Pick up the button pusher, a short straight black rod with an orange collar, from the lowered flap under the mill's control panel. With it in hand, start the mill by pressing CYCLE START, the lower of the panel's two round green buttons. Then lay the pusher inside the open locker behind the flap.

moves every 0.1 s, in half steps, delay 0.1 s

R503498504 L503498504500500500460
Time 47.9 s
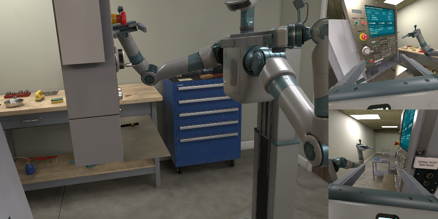C516 R463512611533513406406513469128e478576698 L548517495408507539539497592128e617596466

L492506511499498497460
L475516521498496495460
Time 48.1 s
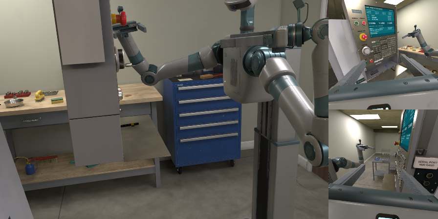C516 R463512611533513406406513469128e478576698 L548518495408507539539497592098e618596466

L450528530498492487460
L425536530494488481460
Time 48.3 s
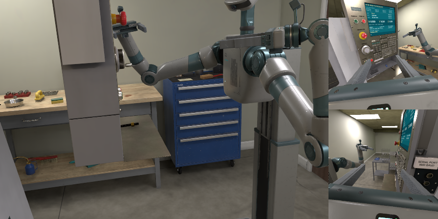C516 R463512611533513406406513469128e478576698 L544520497408510537537496593077e618596466

L403542525494486477468
L387542516493484476500
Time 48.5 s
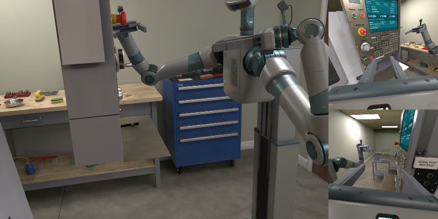C516 R463512611533513406406513469128e478576698 L536524500407517533533495594045e619592464

L378540516494482477500
L375538521494484478500
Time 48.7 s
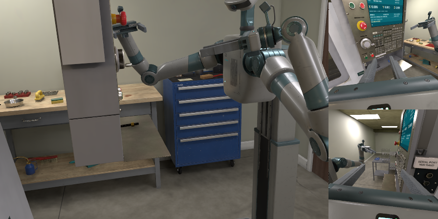C516 R463512611533513406406513469128e478576698 L525527500407525528528495596045e620585461

L376538531494484478500
L381538540494486481500
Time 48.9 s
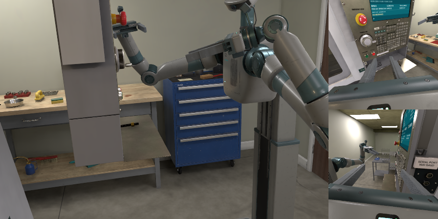C516 R463512611533513406406513469128e478576698 L514531502408532524523495597045e620575457

L388540551493486483500
L396542558494488485500
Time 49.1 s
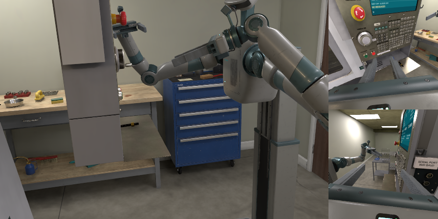C516 R463512611533513406406513469128e478576698 L501535507410539518518495598045e620560454

L403544561496488486500
L410546565496490486500e441272513
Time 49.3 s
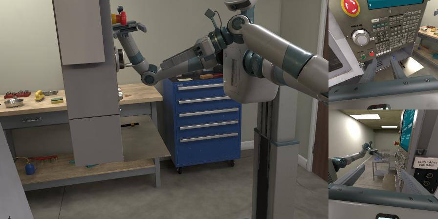C516 R463512611533513406406513469128e478576698 L492539512411543515514496599045e618540453

L415550570496490486500e405284533
L418556581497490485500e373310545
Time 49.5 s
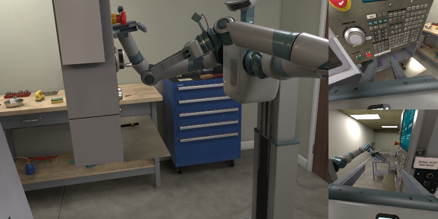C516 R463512611533513406406513469128e478576698 L487542516412546512512496599045e611521455

L420562589497490485500
L426568594497490485500
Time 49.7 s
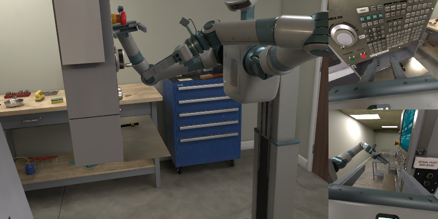C516 R463512611533513406406513469128e478576698 L479548523414551509508497600045e599506460

L434574596497490485500
L448580597495490484500
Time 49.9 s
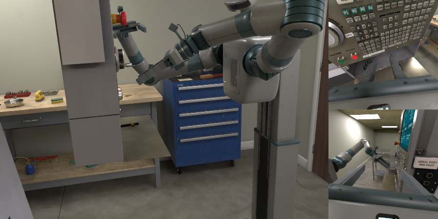C516 R462512611533513406406513469128e478576698 L472556533417556505504498600045e584496466

L464586596495490484500
L484594593495490484500
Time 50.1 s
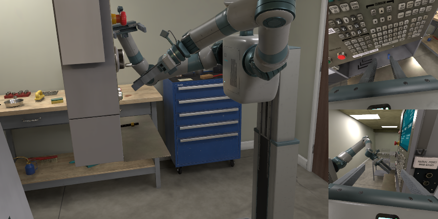C516 R462512611533513406406513469128e478576698 L468564541420560501501499600045e569491473

L499600586497490485500
L501600573
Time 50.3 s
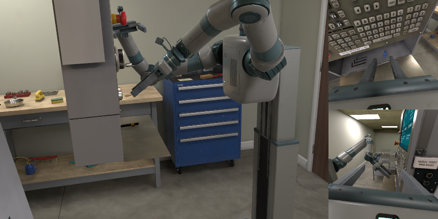C516 R462512611533513406406513469128e478576698 L468571547423563499498500600045e556490481

L495592559
L492582541
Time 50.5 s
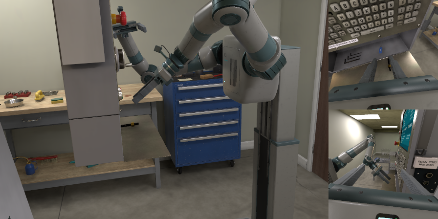C516 R462512611533513406406513469128e478576698 L468579553424565497497501600045e545493486

L493562526
L498538512
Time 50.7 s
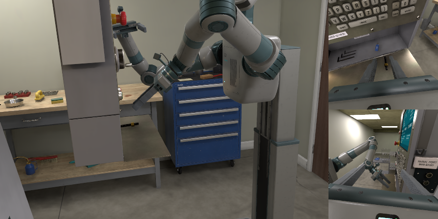C516 R462512611533513406406513469128e478576698 L466586555424565497497500600045e539497488

hold
hold
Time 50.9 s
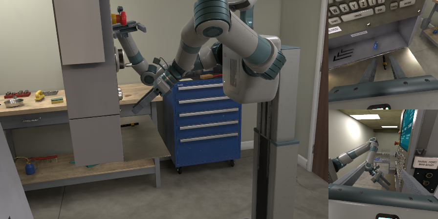C516 R462512611533513406406513469128e478576698 L466588556424565498497500600045e537499488

hold
L503498499
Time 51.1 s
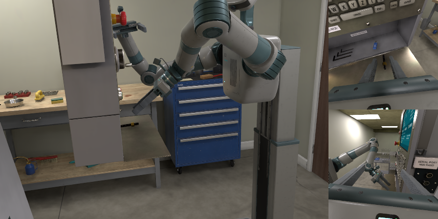C516 R463512611533513406406513469128e478576698 L466588556424565498497500600045e537499488

hold
hold
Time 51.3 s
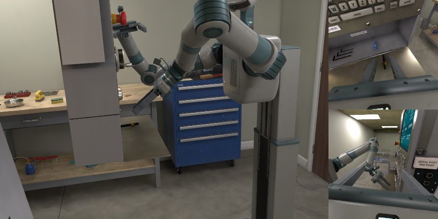C516 R463512611533513406406513469128e478576698 L466588556424565498497500600045e537499488

L503496499
hold
hold
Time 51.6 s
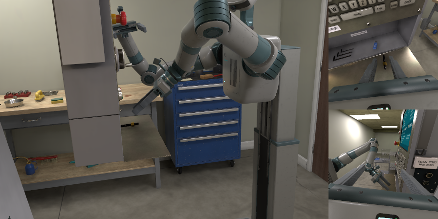C516 R462512611533513406406513469128e478576698 L466588556424565498497500600045e538499488

hold
L497516501
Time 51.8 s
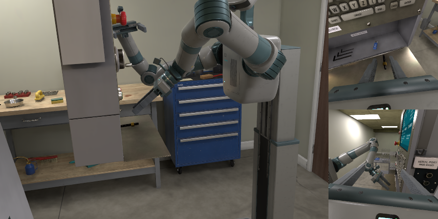C516 R463512611533513406406513469128e478576698 L466588556424565498497500600045e538499488

L490534501500498500500
L486548501
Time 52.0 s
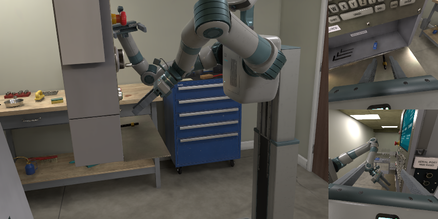C516 R463512611533513406406513469128e478576698 L465591556424565497497500600045e536501488

L485550503
L488546501
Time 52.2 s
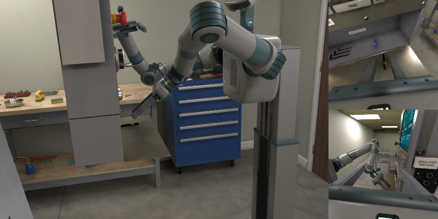C516 R462512611533513406406513469128e478576698 L464595556424565497496500600045e533505489

L491540500
L496532500
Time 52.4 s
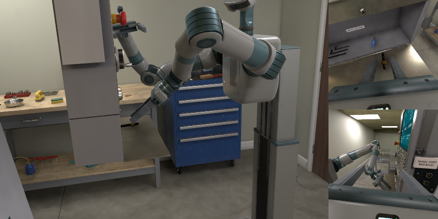C516 R462512611533513406406513469128e478576698 L463598556424565497496500600045e531508489

L497524501
L497514501
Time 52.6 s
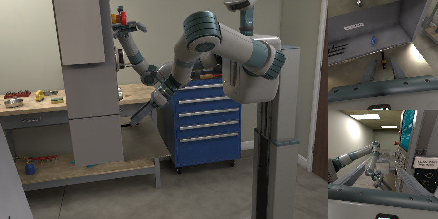C516 R463512611533513406406513469128e478576698 L462601556424565497496500600045e530510489

L500506500
hold
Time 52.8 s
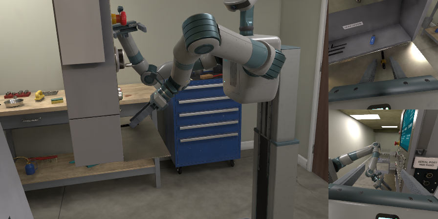C516 R462512611533513406406513469128e478576698 L462602556424565497496500600045e529511489

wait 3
L504498502
hold
hold
L504498502500498500460
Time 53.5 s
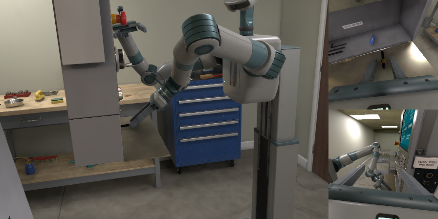C516 R462512611533513406406513469128e478576698 L462602556424565497496500600045e529511489

L502498501500498500460
L502498501500500500470
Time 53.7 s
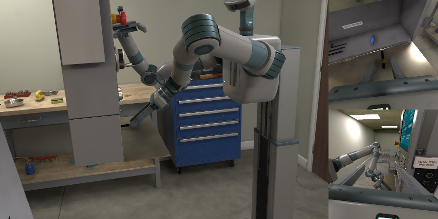C516 R462512611533513406406513469128e478576698 L462602556424565497496500600016e529511490

hold
L506490501
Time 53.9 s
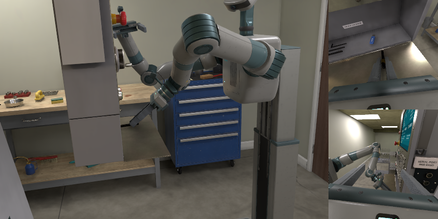C516 R462512611533513406406513469128e478576698 L462602556424565497496500600014e529511489

L512474499
L516454495
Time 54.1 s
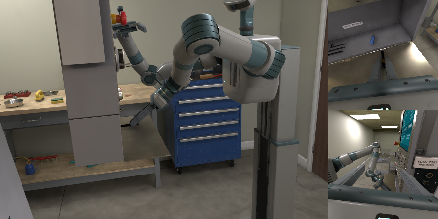C516 R462512611533513406406513469128e478576698 L462601556424565497496500600014e530510489

L521438486499498502500
L519424469501496503500
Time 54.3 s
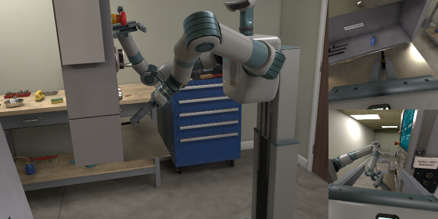C516 R462512611533513406406513469128e478576698 L464597556424565497496500600014e533506488

L514416449500494504500
L511412429500492504500
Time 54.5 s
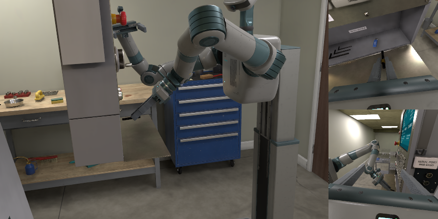C516 R462512611533513406406513469128e478576698 L465591553423564496495500600014e539502485

L514414412500492504500
L521420402500492504500
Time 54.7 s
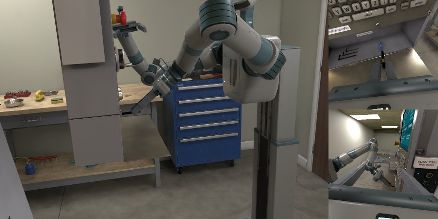C516 R462512611533513406406513469128e478576698 L466581544422563494492500600014e548498480

L528426394499492506500
L533432393499492506500
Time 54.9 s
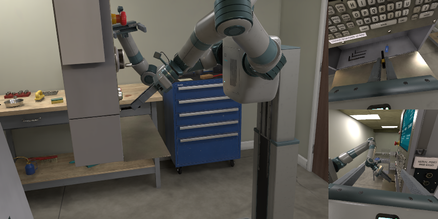C516 R462512611533513406406513469128e478576698 L468577538422562493490500600014e560497474

L537436390499490506500
L540440392500490504500
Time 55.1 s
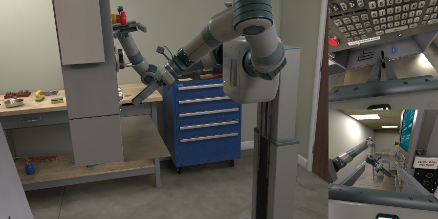C516 R463512611533513406406513469128e478576698 L470571528421560491488500599014e572499468

L545444392498490504500
L546448393498492504500
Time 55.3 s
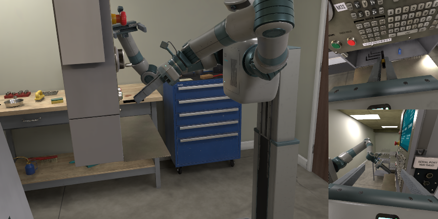C516 R463512611533513406406513469128e478576698 L474566518420559488485500599014e584502463

L550452395497492505500
L544456401499492506500
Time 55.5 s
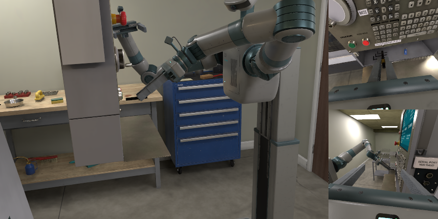C516 R463512611533513406406513469128e478576698 L478561509420558486483500599014e595508459

L532462408500492504500
L518468421
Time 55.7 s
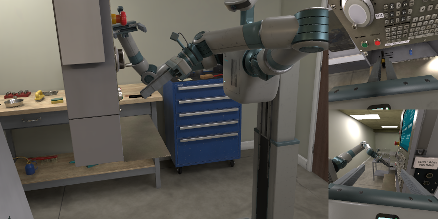C516 R463512611533513406406513469128e478576698 L482557498419557485481499598014e604516456

L506474435
L500482454
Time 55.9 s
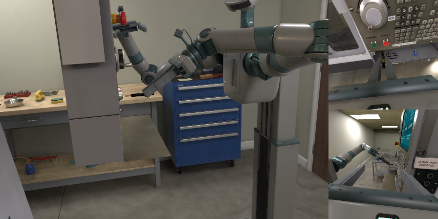C516 R463512611533513406406513469128e478576698 L483555493419557484480499598014e608520455

L499488477
hold
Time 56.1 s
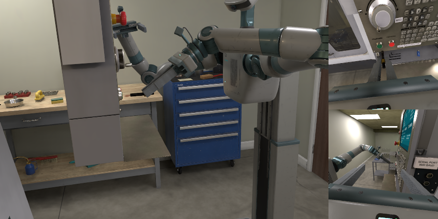C516 R462512611533513406406513469128e478576698 L483554489419557484480499598014e609522455

hold
hold
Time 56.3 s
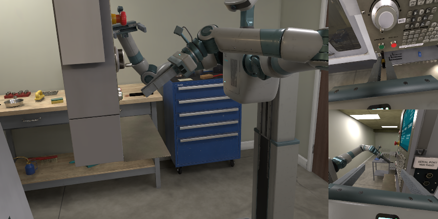C516 R463512611533513406406513469128e478576698 L483554488419557483479500598014e609522455

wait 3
L502496505
hold
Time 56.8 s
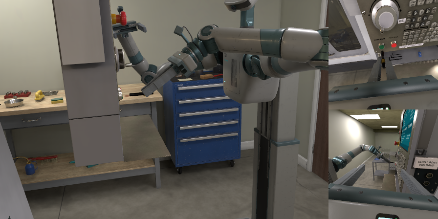C516 R463512611533513406406513469128e478576698 L483554488419557483479500598014e609522455

hold
hold
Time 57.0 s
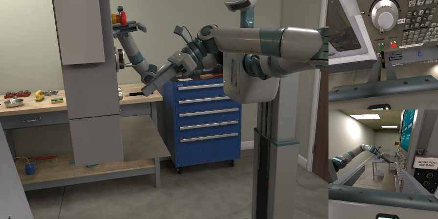C516 R463512611533513406406513469128e478576698 L482554489419557483479500598014e609522455

hold
L492496498
L482494495
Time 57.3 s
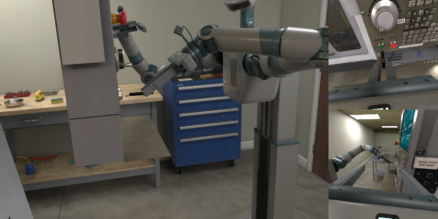C516 R463512611533513406406513469128e478576698 L482554488419556483479500598014e609522455

L476494494
L477494497
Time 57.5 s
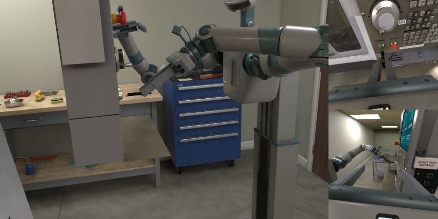C516 R463512611533513406406513469128e478576698 L479553487419557483479500598014e607519455

L480494498
L485496499
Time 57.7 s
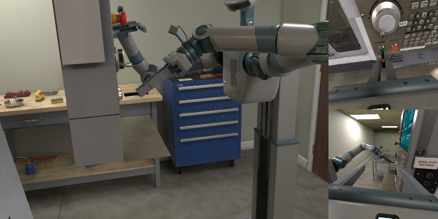C516 R462512611533513406406513469128e478576698 L477553487419557483479500598014e606518456

L488496501
L493496501
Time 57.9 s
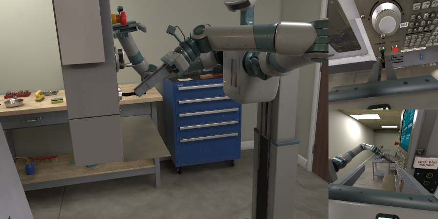C516 R463512611533513406406513469128e478576698 L477553487419557483479500598014e605517456

L495496502
hold
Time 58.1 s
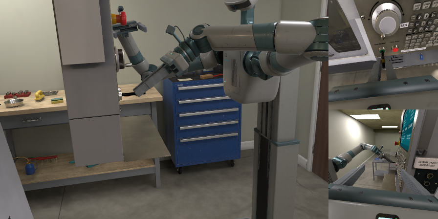C516 R463512611533513406406513469128e478576698 L476553487420557483479499598014e605516456

hold
hold
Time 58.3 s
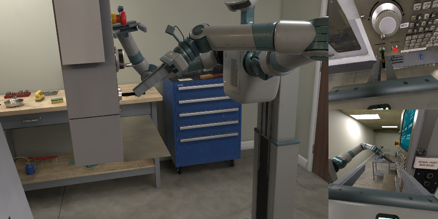C516 R463512611533513406406513469128e478576698 L476553487420557483479500598014e604516456

hold
hold
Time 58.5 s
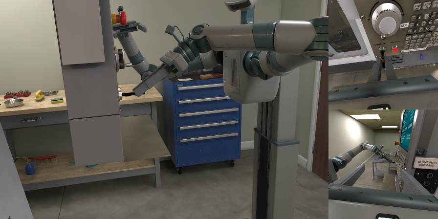C516 R463512611533513406406513469128e478576698 L476553487420557483479500598014e604516456

L519498508
L539504516
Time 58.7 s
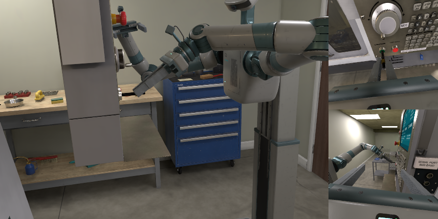C516 R463512611533513406406513469128e478576698 L477553487420557483479500598014e605516456

L549520531500500500500
L547540548
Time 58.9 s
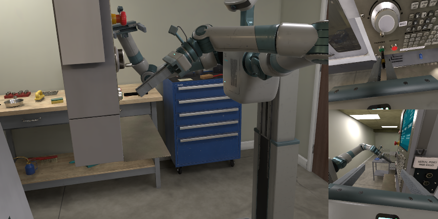C516 R462512611533513406406513469128e478576698 L482555490419557483479500598014e607520455

L521562566500500496500
L495578577
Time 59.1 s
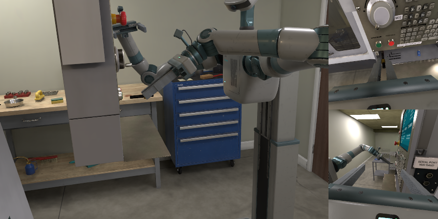C516 R463512610533513406406513469128e478576698 L483561495420557483479500598014e606520455

L470586586499502493500
L456586590
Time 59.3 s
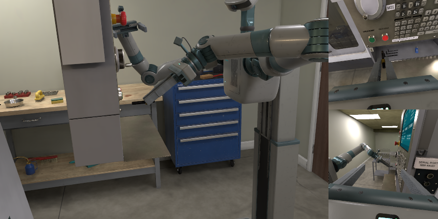C516 R463512611533513406406513469128e478576698 L480569502421559483479501598014e598513457

L451582592500502496500
L450576593502502496500
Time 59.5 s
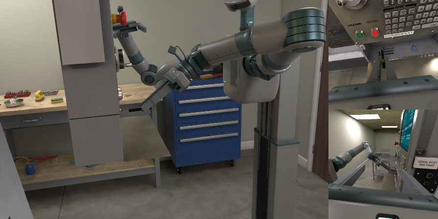C516 R462512611533513406406513469128e478576698 L476575508422560483479501598014e585508461

L447568590502502496500
L441558584502502496500
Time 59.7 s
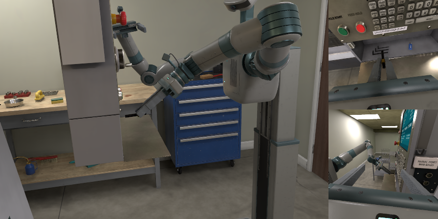C516 R462512611533513406406513469128e478576698 L470582518423561483479501598014e571505465

L431546569
L424534557
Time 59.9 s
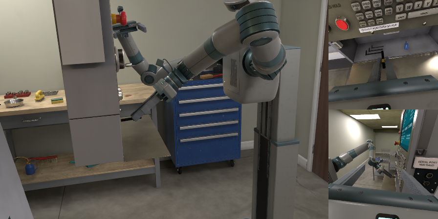C516 R463512611533513406406513469128e478576698 L466586522423562484480501598014e559505470

L422522540
L421514528
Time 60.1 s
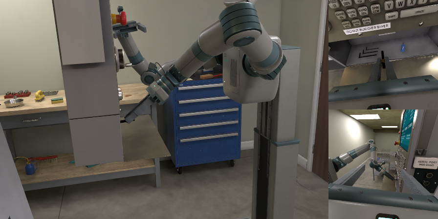C516 R462512611533513406406513469128e478576698 L458589526423562484480501598014e551505475

R504498500 L427510517
L433512510
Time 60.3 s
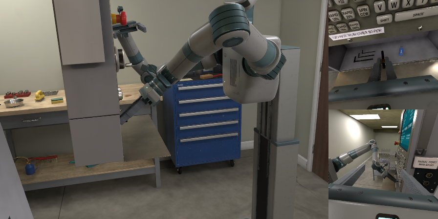C516 R462512611533513406406513469128e478576698 L451590528423562484480500598014e546505478

L443516505
L452520501
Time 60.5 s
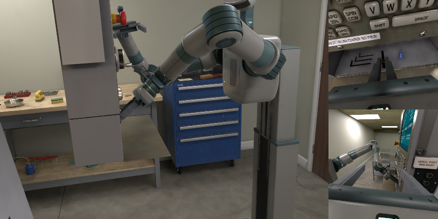C516 R463512611533513406406513469128e478576698 L446591528423562484480500598014e542507480

L468526501
L480530498
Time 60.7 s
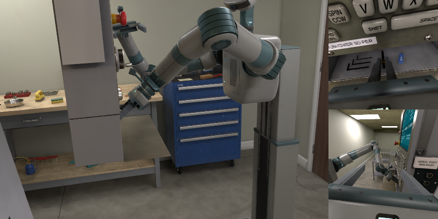C516 R462512611533513406406513469128e478576698 L442594528423562484480500598014e539508481

L492528498
L498522499
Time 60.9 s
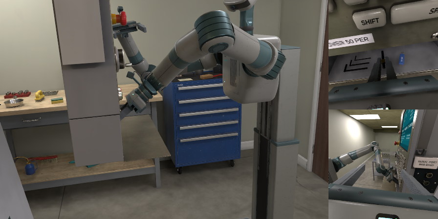C516 R462512611533513406406513469128e478576698 L441597528423562484480500598014e538510481

L502512501
hold
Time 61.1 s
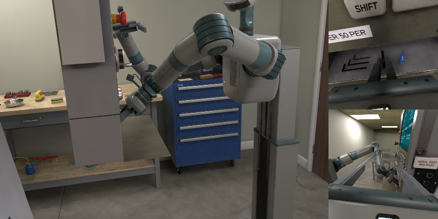C516 R463512611533513406406513469128e478576698 L441598528423562484480500598014e537512481

hold
hold
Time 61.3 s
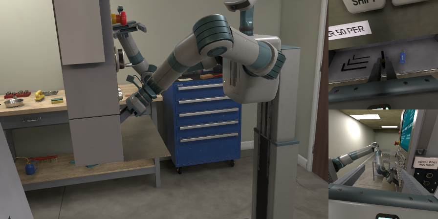C516 R463512611533513406406513469128e478576698 L441598528423562484480500598014e537512481

hold
L503498499
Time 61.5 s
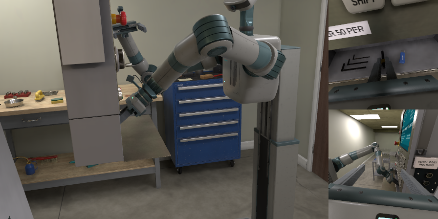C516 R463512611533513406406513469128e478576698 L441598528423562484480500598014e537512481

hold
L504498497
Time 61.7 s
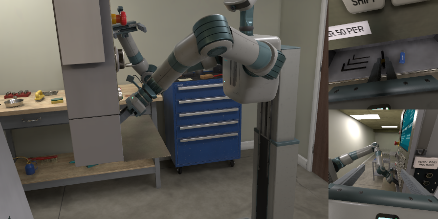C516 R462512611533513406406513469128e478576698 L441598528423562484480500598014e537512481

hold
hold
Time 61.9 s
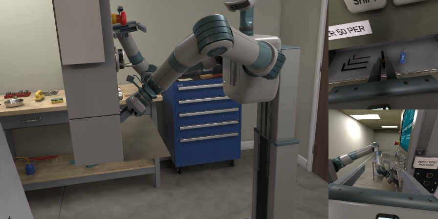C516 R462512611533513406406513469128e478576698 L441598528423562484480500598014e538512481

hold
L502498501500500500530
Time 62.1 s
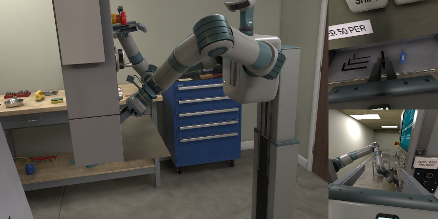C516 R463512611533513406406513469128e478576698 L441598528423562484480500598014e538512481

hold
hold
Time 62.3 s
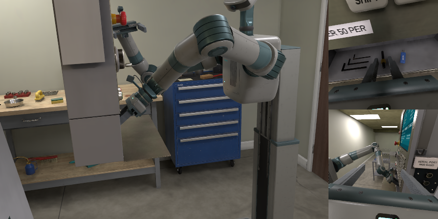C516 R463512611533513406406513469128e478576698 L441598528423562484480500598044e538512481

hold
hold
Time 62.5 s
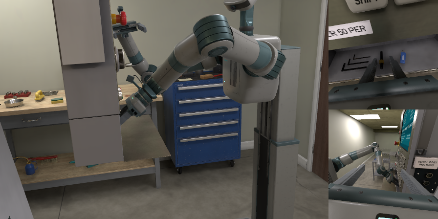C516 R463512611533513406406513469128e478576698 L441598528423562484480500598044e538512481

L510486503
L522468505
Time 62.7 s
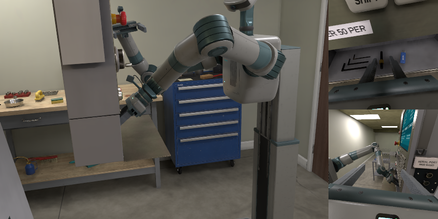C516 R462512611533513406406513469128e478576698 L441598528423562484480500598044e538512481

L545452509
L570444513
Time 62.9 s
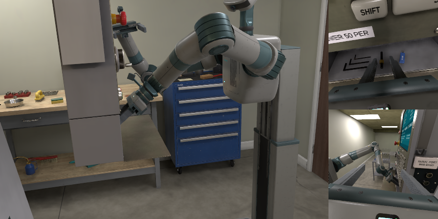C516 R462512611533513406406513469128e478576698 L444594528423562484480500598044e540509480

L591442517
L605444520e549456485
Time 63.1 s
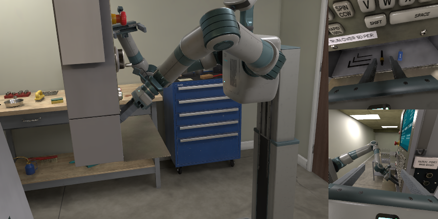C516 R463512611533513406406513469128e478576698 L451589530423561484480500598044e544506479

L613452522
L615458523
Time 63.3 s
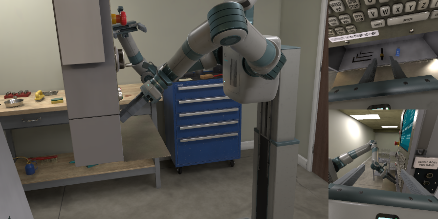C516 R463512611533513406406513469128e478576698 L460585532423561485480500598044e549502477

L602466521
L574476515499500497500
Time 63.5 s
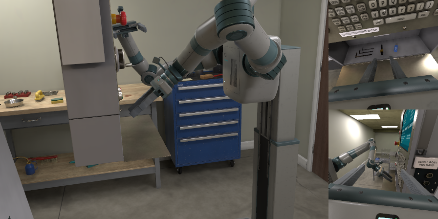C516 R463512611533513406406513469128e478576698 L472581534423561485480500598044e553500476

L539488508
hold
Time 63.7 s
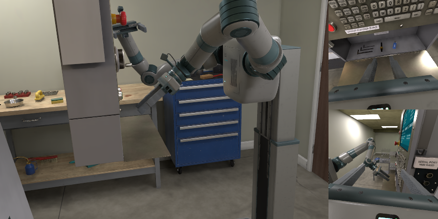C516 R463512611533513406406513469128e478576698 L474580535423562485481500598044e555499476

hold
hold
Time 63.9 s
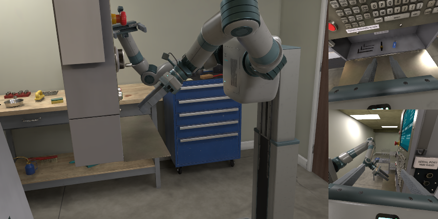C516 R462512611533513406406513469128e478576698 L474580534423562484480501598044e555498476

hold
hold
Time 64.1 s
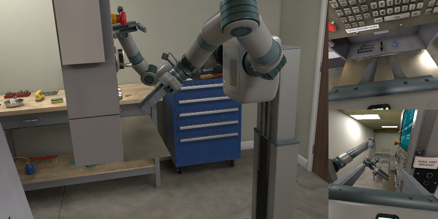C516 R462512611533513406406513469128e478576698 L474580534423562484480501598044e555498476

hold
hold
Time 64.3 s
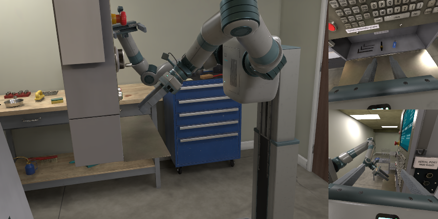C516 R463512611533513406406513469128e478576698 L475580535423562484480501598044e555498476

hold
hold
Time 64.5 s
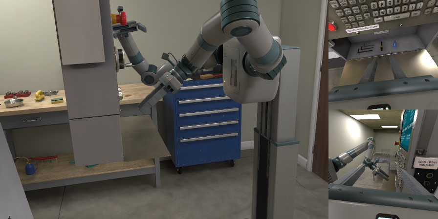C516 R463512611533513406406513469128e478576698 L474580535423562484480501598044e555498476

hold
L504498502
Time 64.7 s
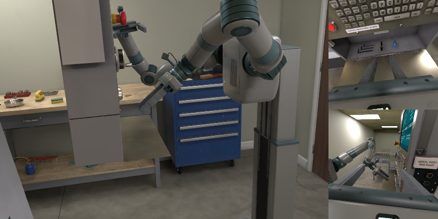C516 R462512611533513406406513469128e478576698 L474580535423562484480501598044e555498476

hold
hold
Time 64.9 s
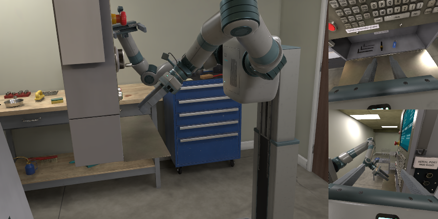C516 R463512611533513406406513469128e478576698 L475580535423562484480501598044e555498476

hold
hold
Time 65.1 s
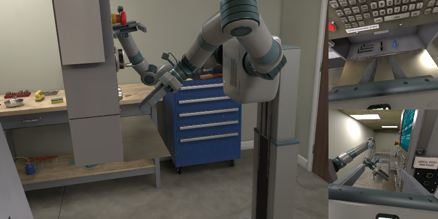C516 R463512611533513406406513469128e478576698 L475580535423562484480501598044e555498476

hold
hold
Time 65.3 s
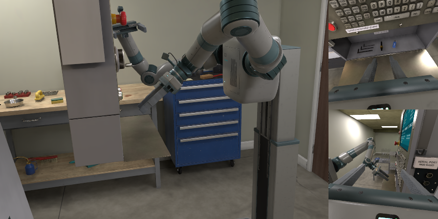C516 R463512611533513406406513469128e478576698 L475580535423562484480501598044e555498476

hold
hold
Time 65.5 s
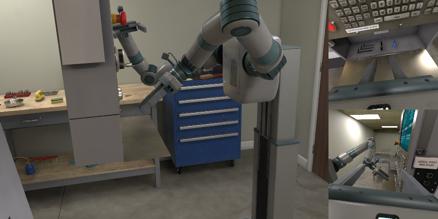C516 R463512611533513406406513469128e478576698 L475580535423562484480501598044e555498476

hold
hold
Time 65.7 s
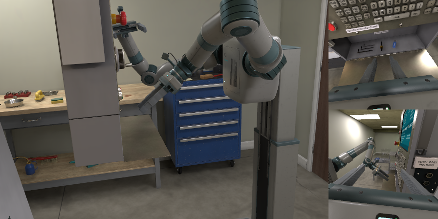C516 R463512611533513406406513469128e478576698 L475580535423562484480501598044e555498476

hold
hold
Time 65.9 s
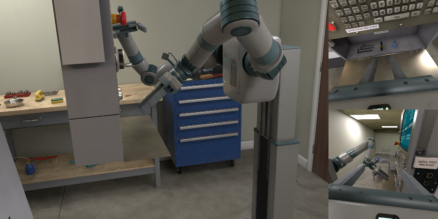C516 R463512611533513406406513469128e478576698 L475580535423562484480501598044e555498476

hold
hold
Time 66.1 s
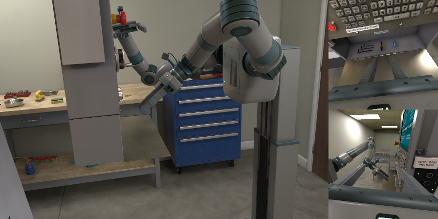C516 R463512611533513406406513469128e478576698 L475580535423562484480501598044e555498476

hold
hold
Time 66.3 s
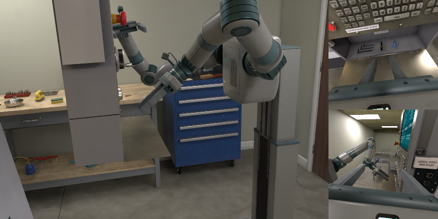C516 R463512611533513406406513469128e478576698 L475580535423562484480501598044e555498476

hold
hold
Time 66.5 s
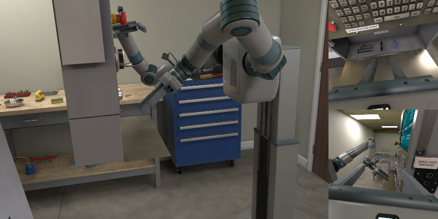C516 R463512611533513406406513469128e478576698 L475580535423562484480501598044e555498476

hold
hold
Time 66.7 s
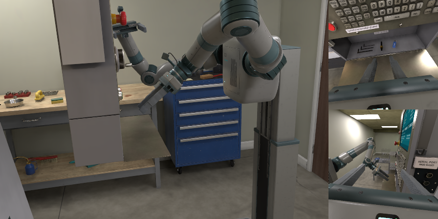C516 R463512611533513406406513469128e478576698 L475580535423562484480501598044e555498476

hold
hold
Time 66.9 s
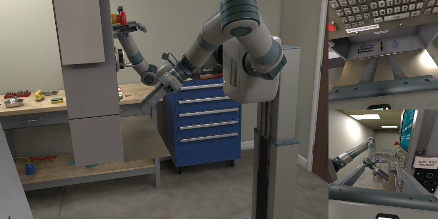C516 R463512611533513406406513469128e478576698 L475580535423562484480501598044e555498476

hold
hold
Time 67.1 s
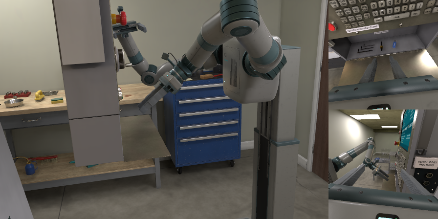C516 R463512611533513406406513469128e478576698 L475580535423562484480501598044e555498476

hold
hold
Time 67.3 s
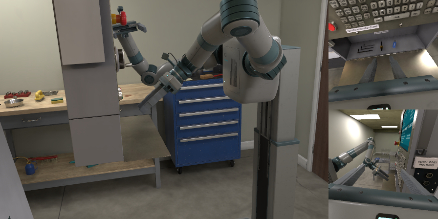C516 R463512611533513406406513469128e478576698 L475580535423562484480501598044e555498476

hold
hold
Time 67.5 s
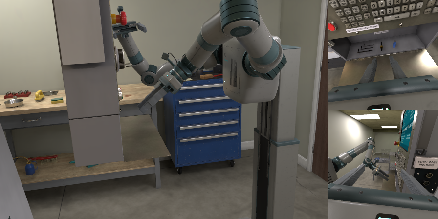C516 R463512611533513406406513469128e478576698 L475580535423562484480501598044e555498476

hold
hold
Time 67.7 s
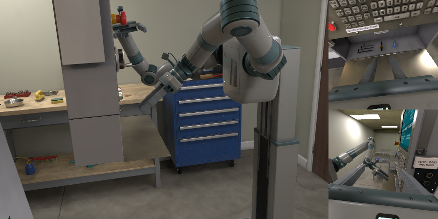C516 R463512611533513406406513469128e478576698 L475580535423562484480501598044e555498476

hold
hold
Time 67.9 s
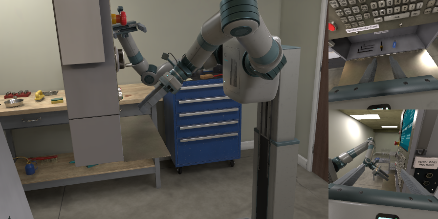C516 R463512611533513406406513469128e478576698 L475580535423562484480501598044e555498476

hold
hold
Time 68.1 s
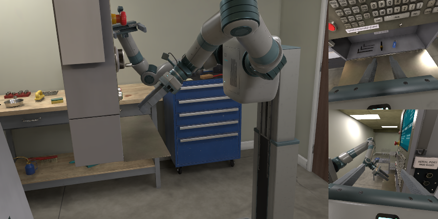C516 R463512611533513406406513469128e478576698 L475580535423562484480501598044e555498476

hold
hold
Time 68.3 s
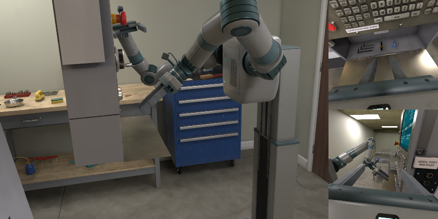C516 R463512611533513406406513469128e478576698 L475580535423562484480501598044e555498476

hold
hold
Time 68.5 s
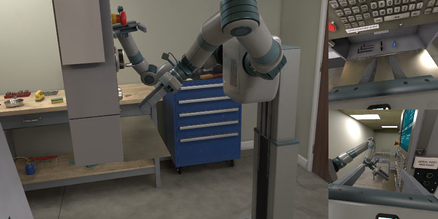C516 R463512611533513406406513469128e478576698 L475580535423562484480501598044e555498476

hold
hold
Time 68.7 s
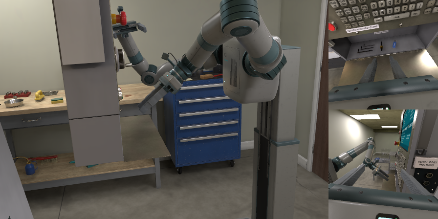C516 R463512611533513406406513469128e478576698 L475580535423562484480501598044e555498476

hold
hold
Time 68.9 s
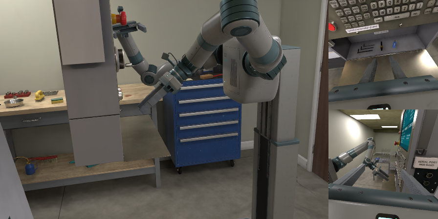C516 R463512611533513406406513469128e478576698 L475580535423562484480501598044e555498476

hold
hold
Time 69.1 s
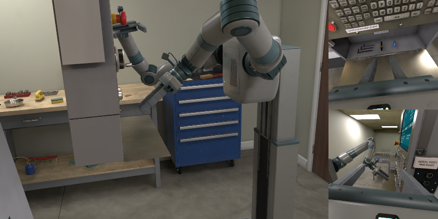C516 R463512611533513406406513469128e478576698 L475580535423562484480501598044e555498476

hold
hold
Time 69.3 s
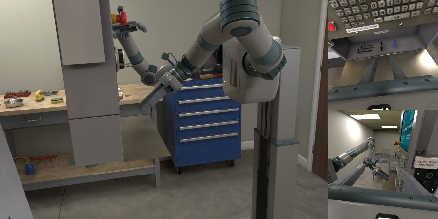C516 R463512611533513406406513469128e478576698 L475580535423562484480501598044e555498476

done
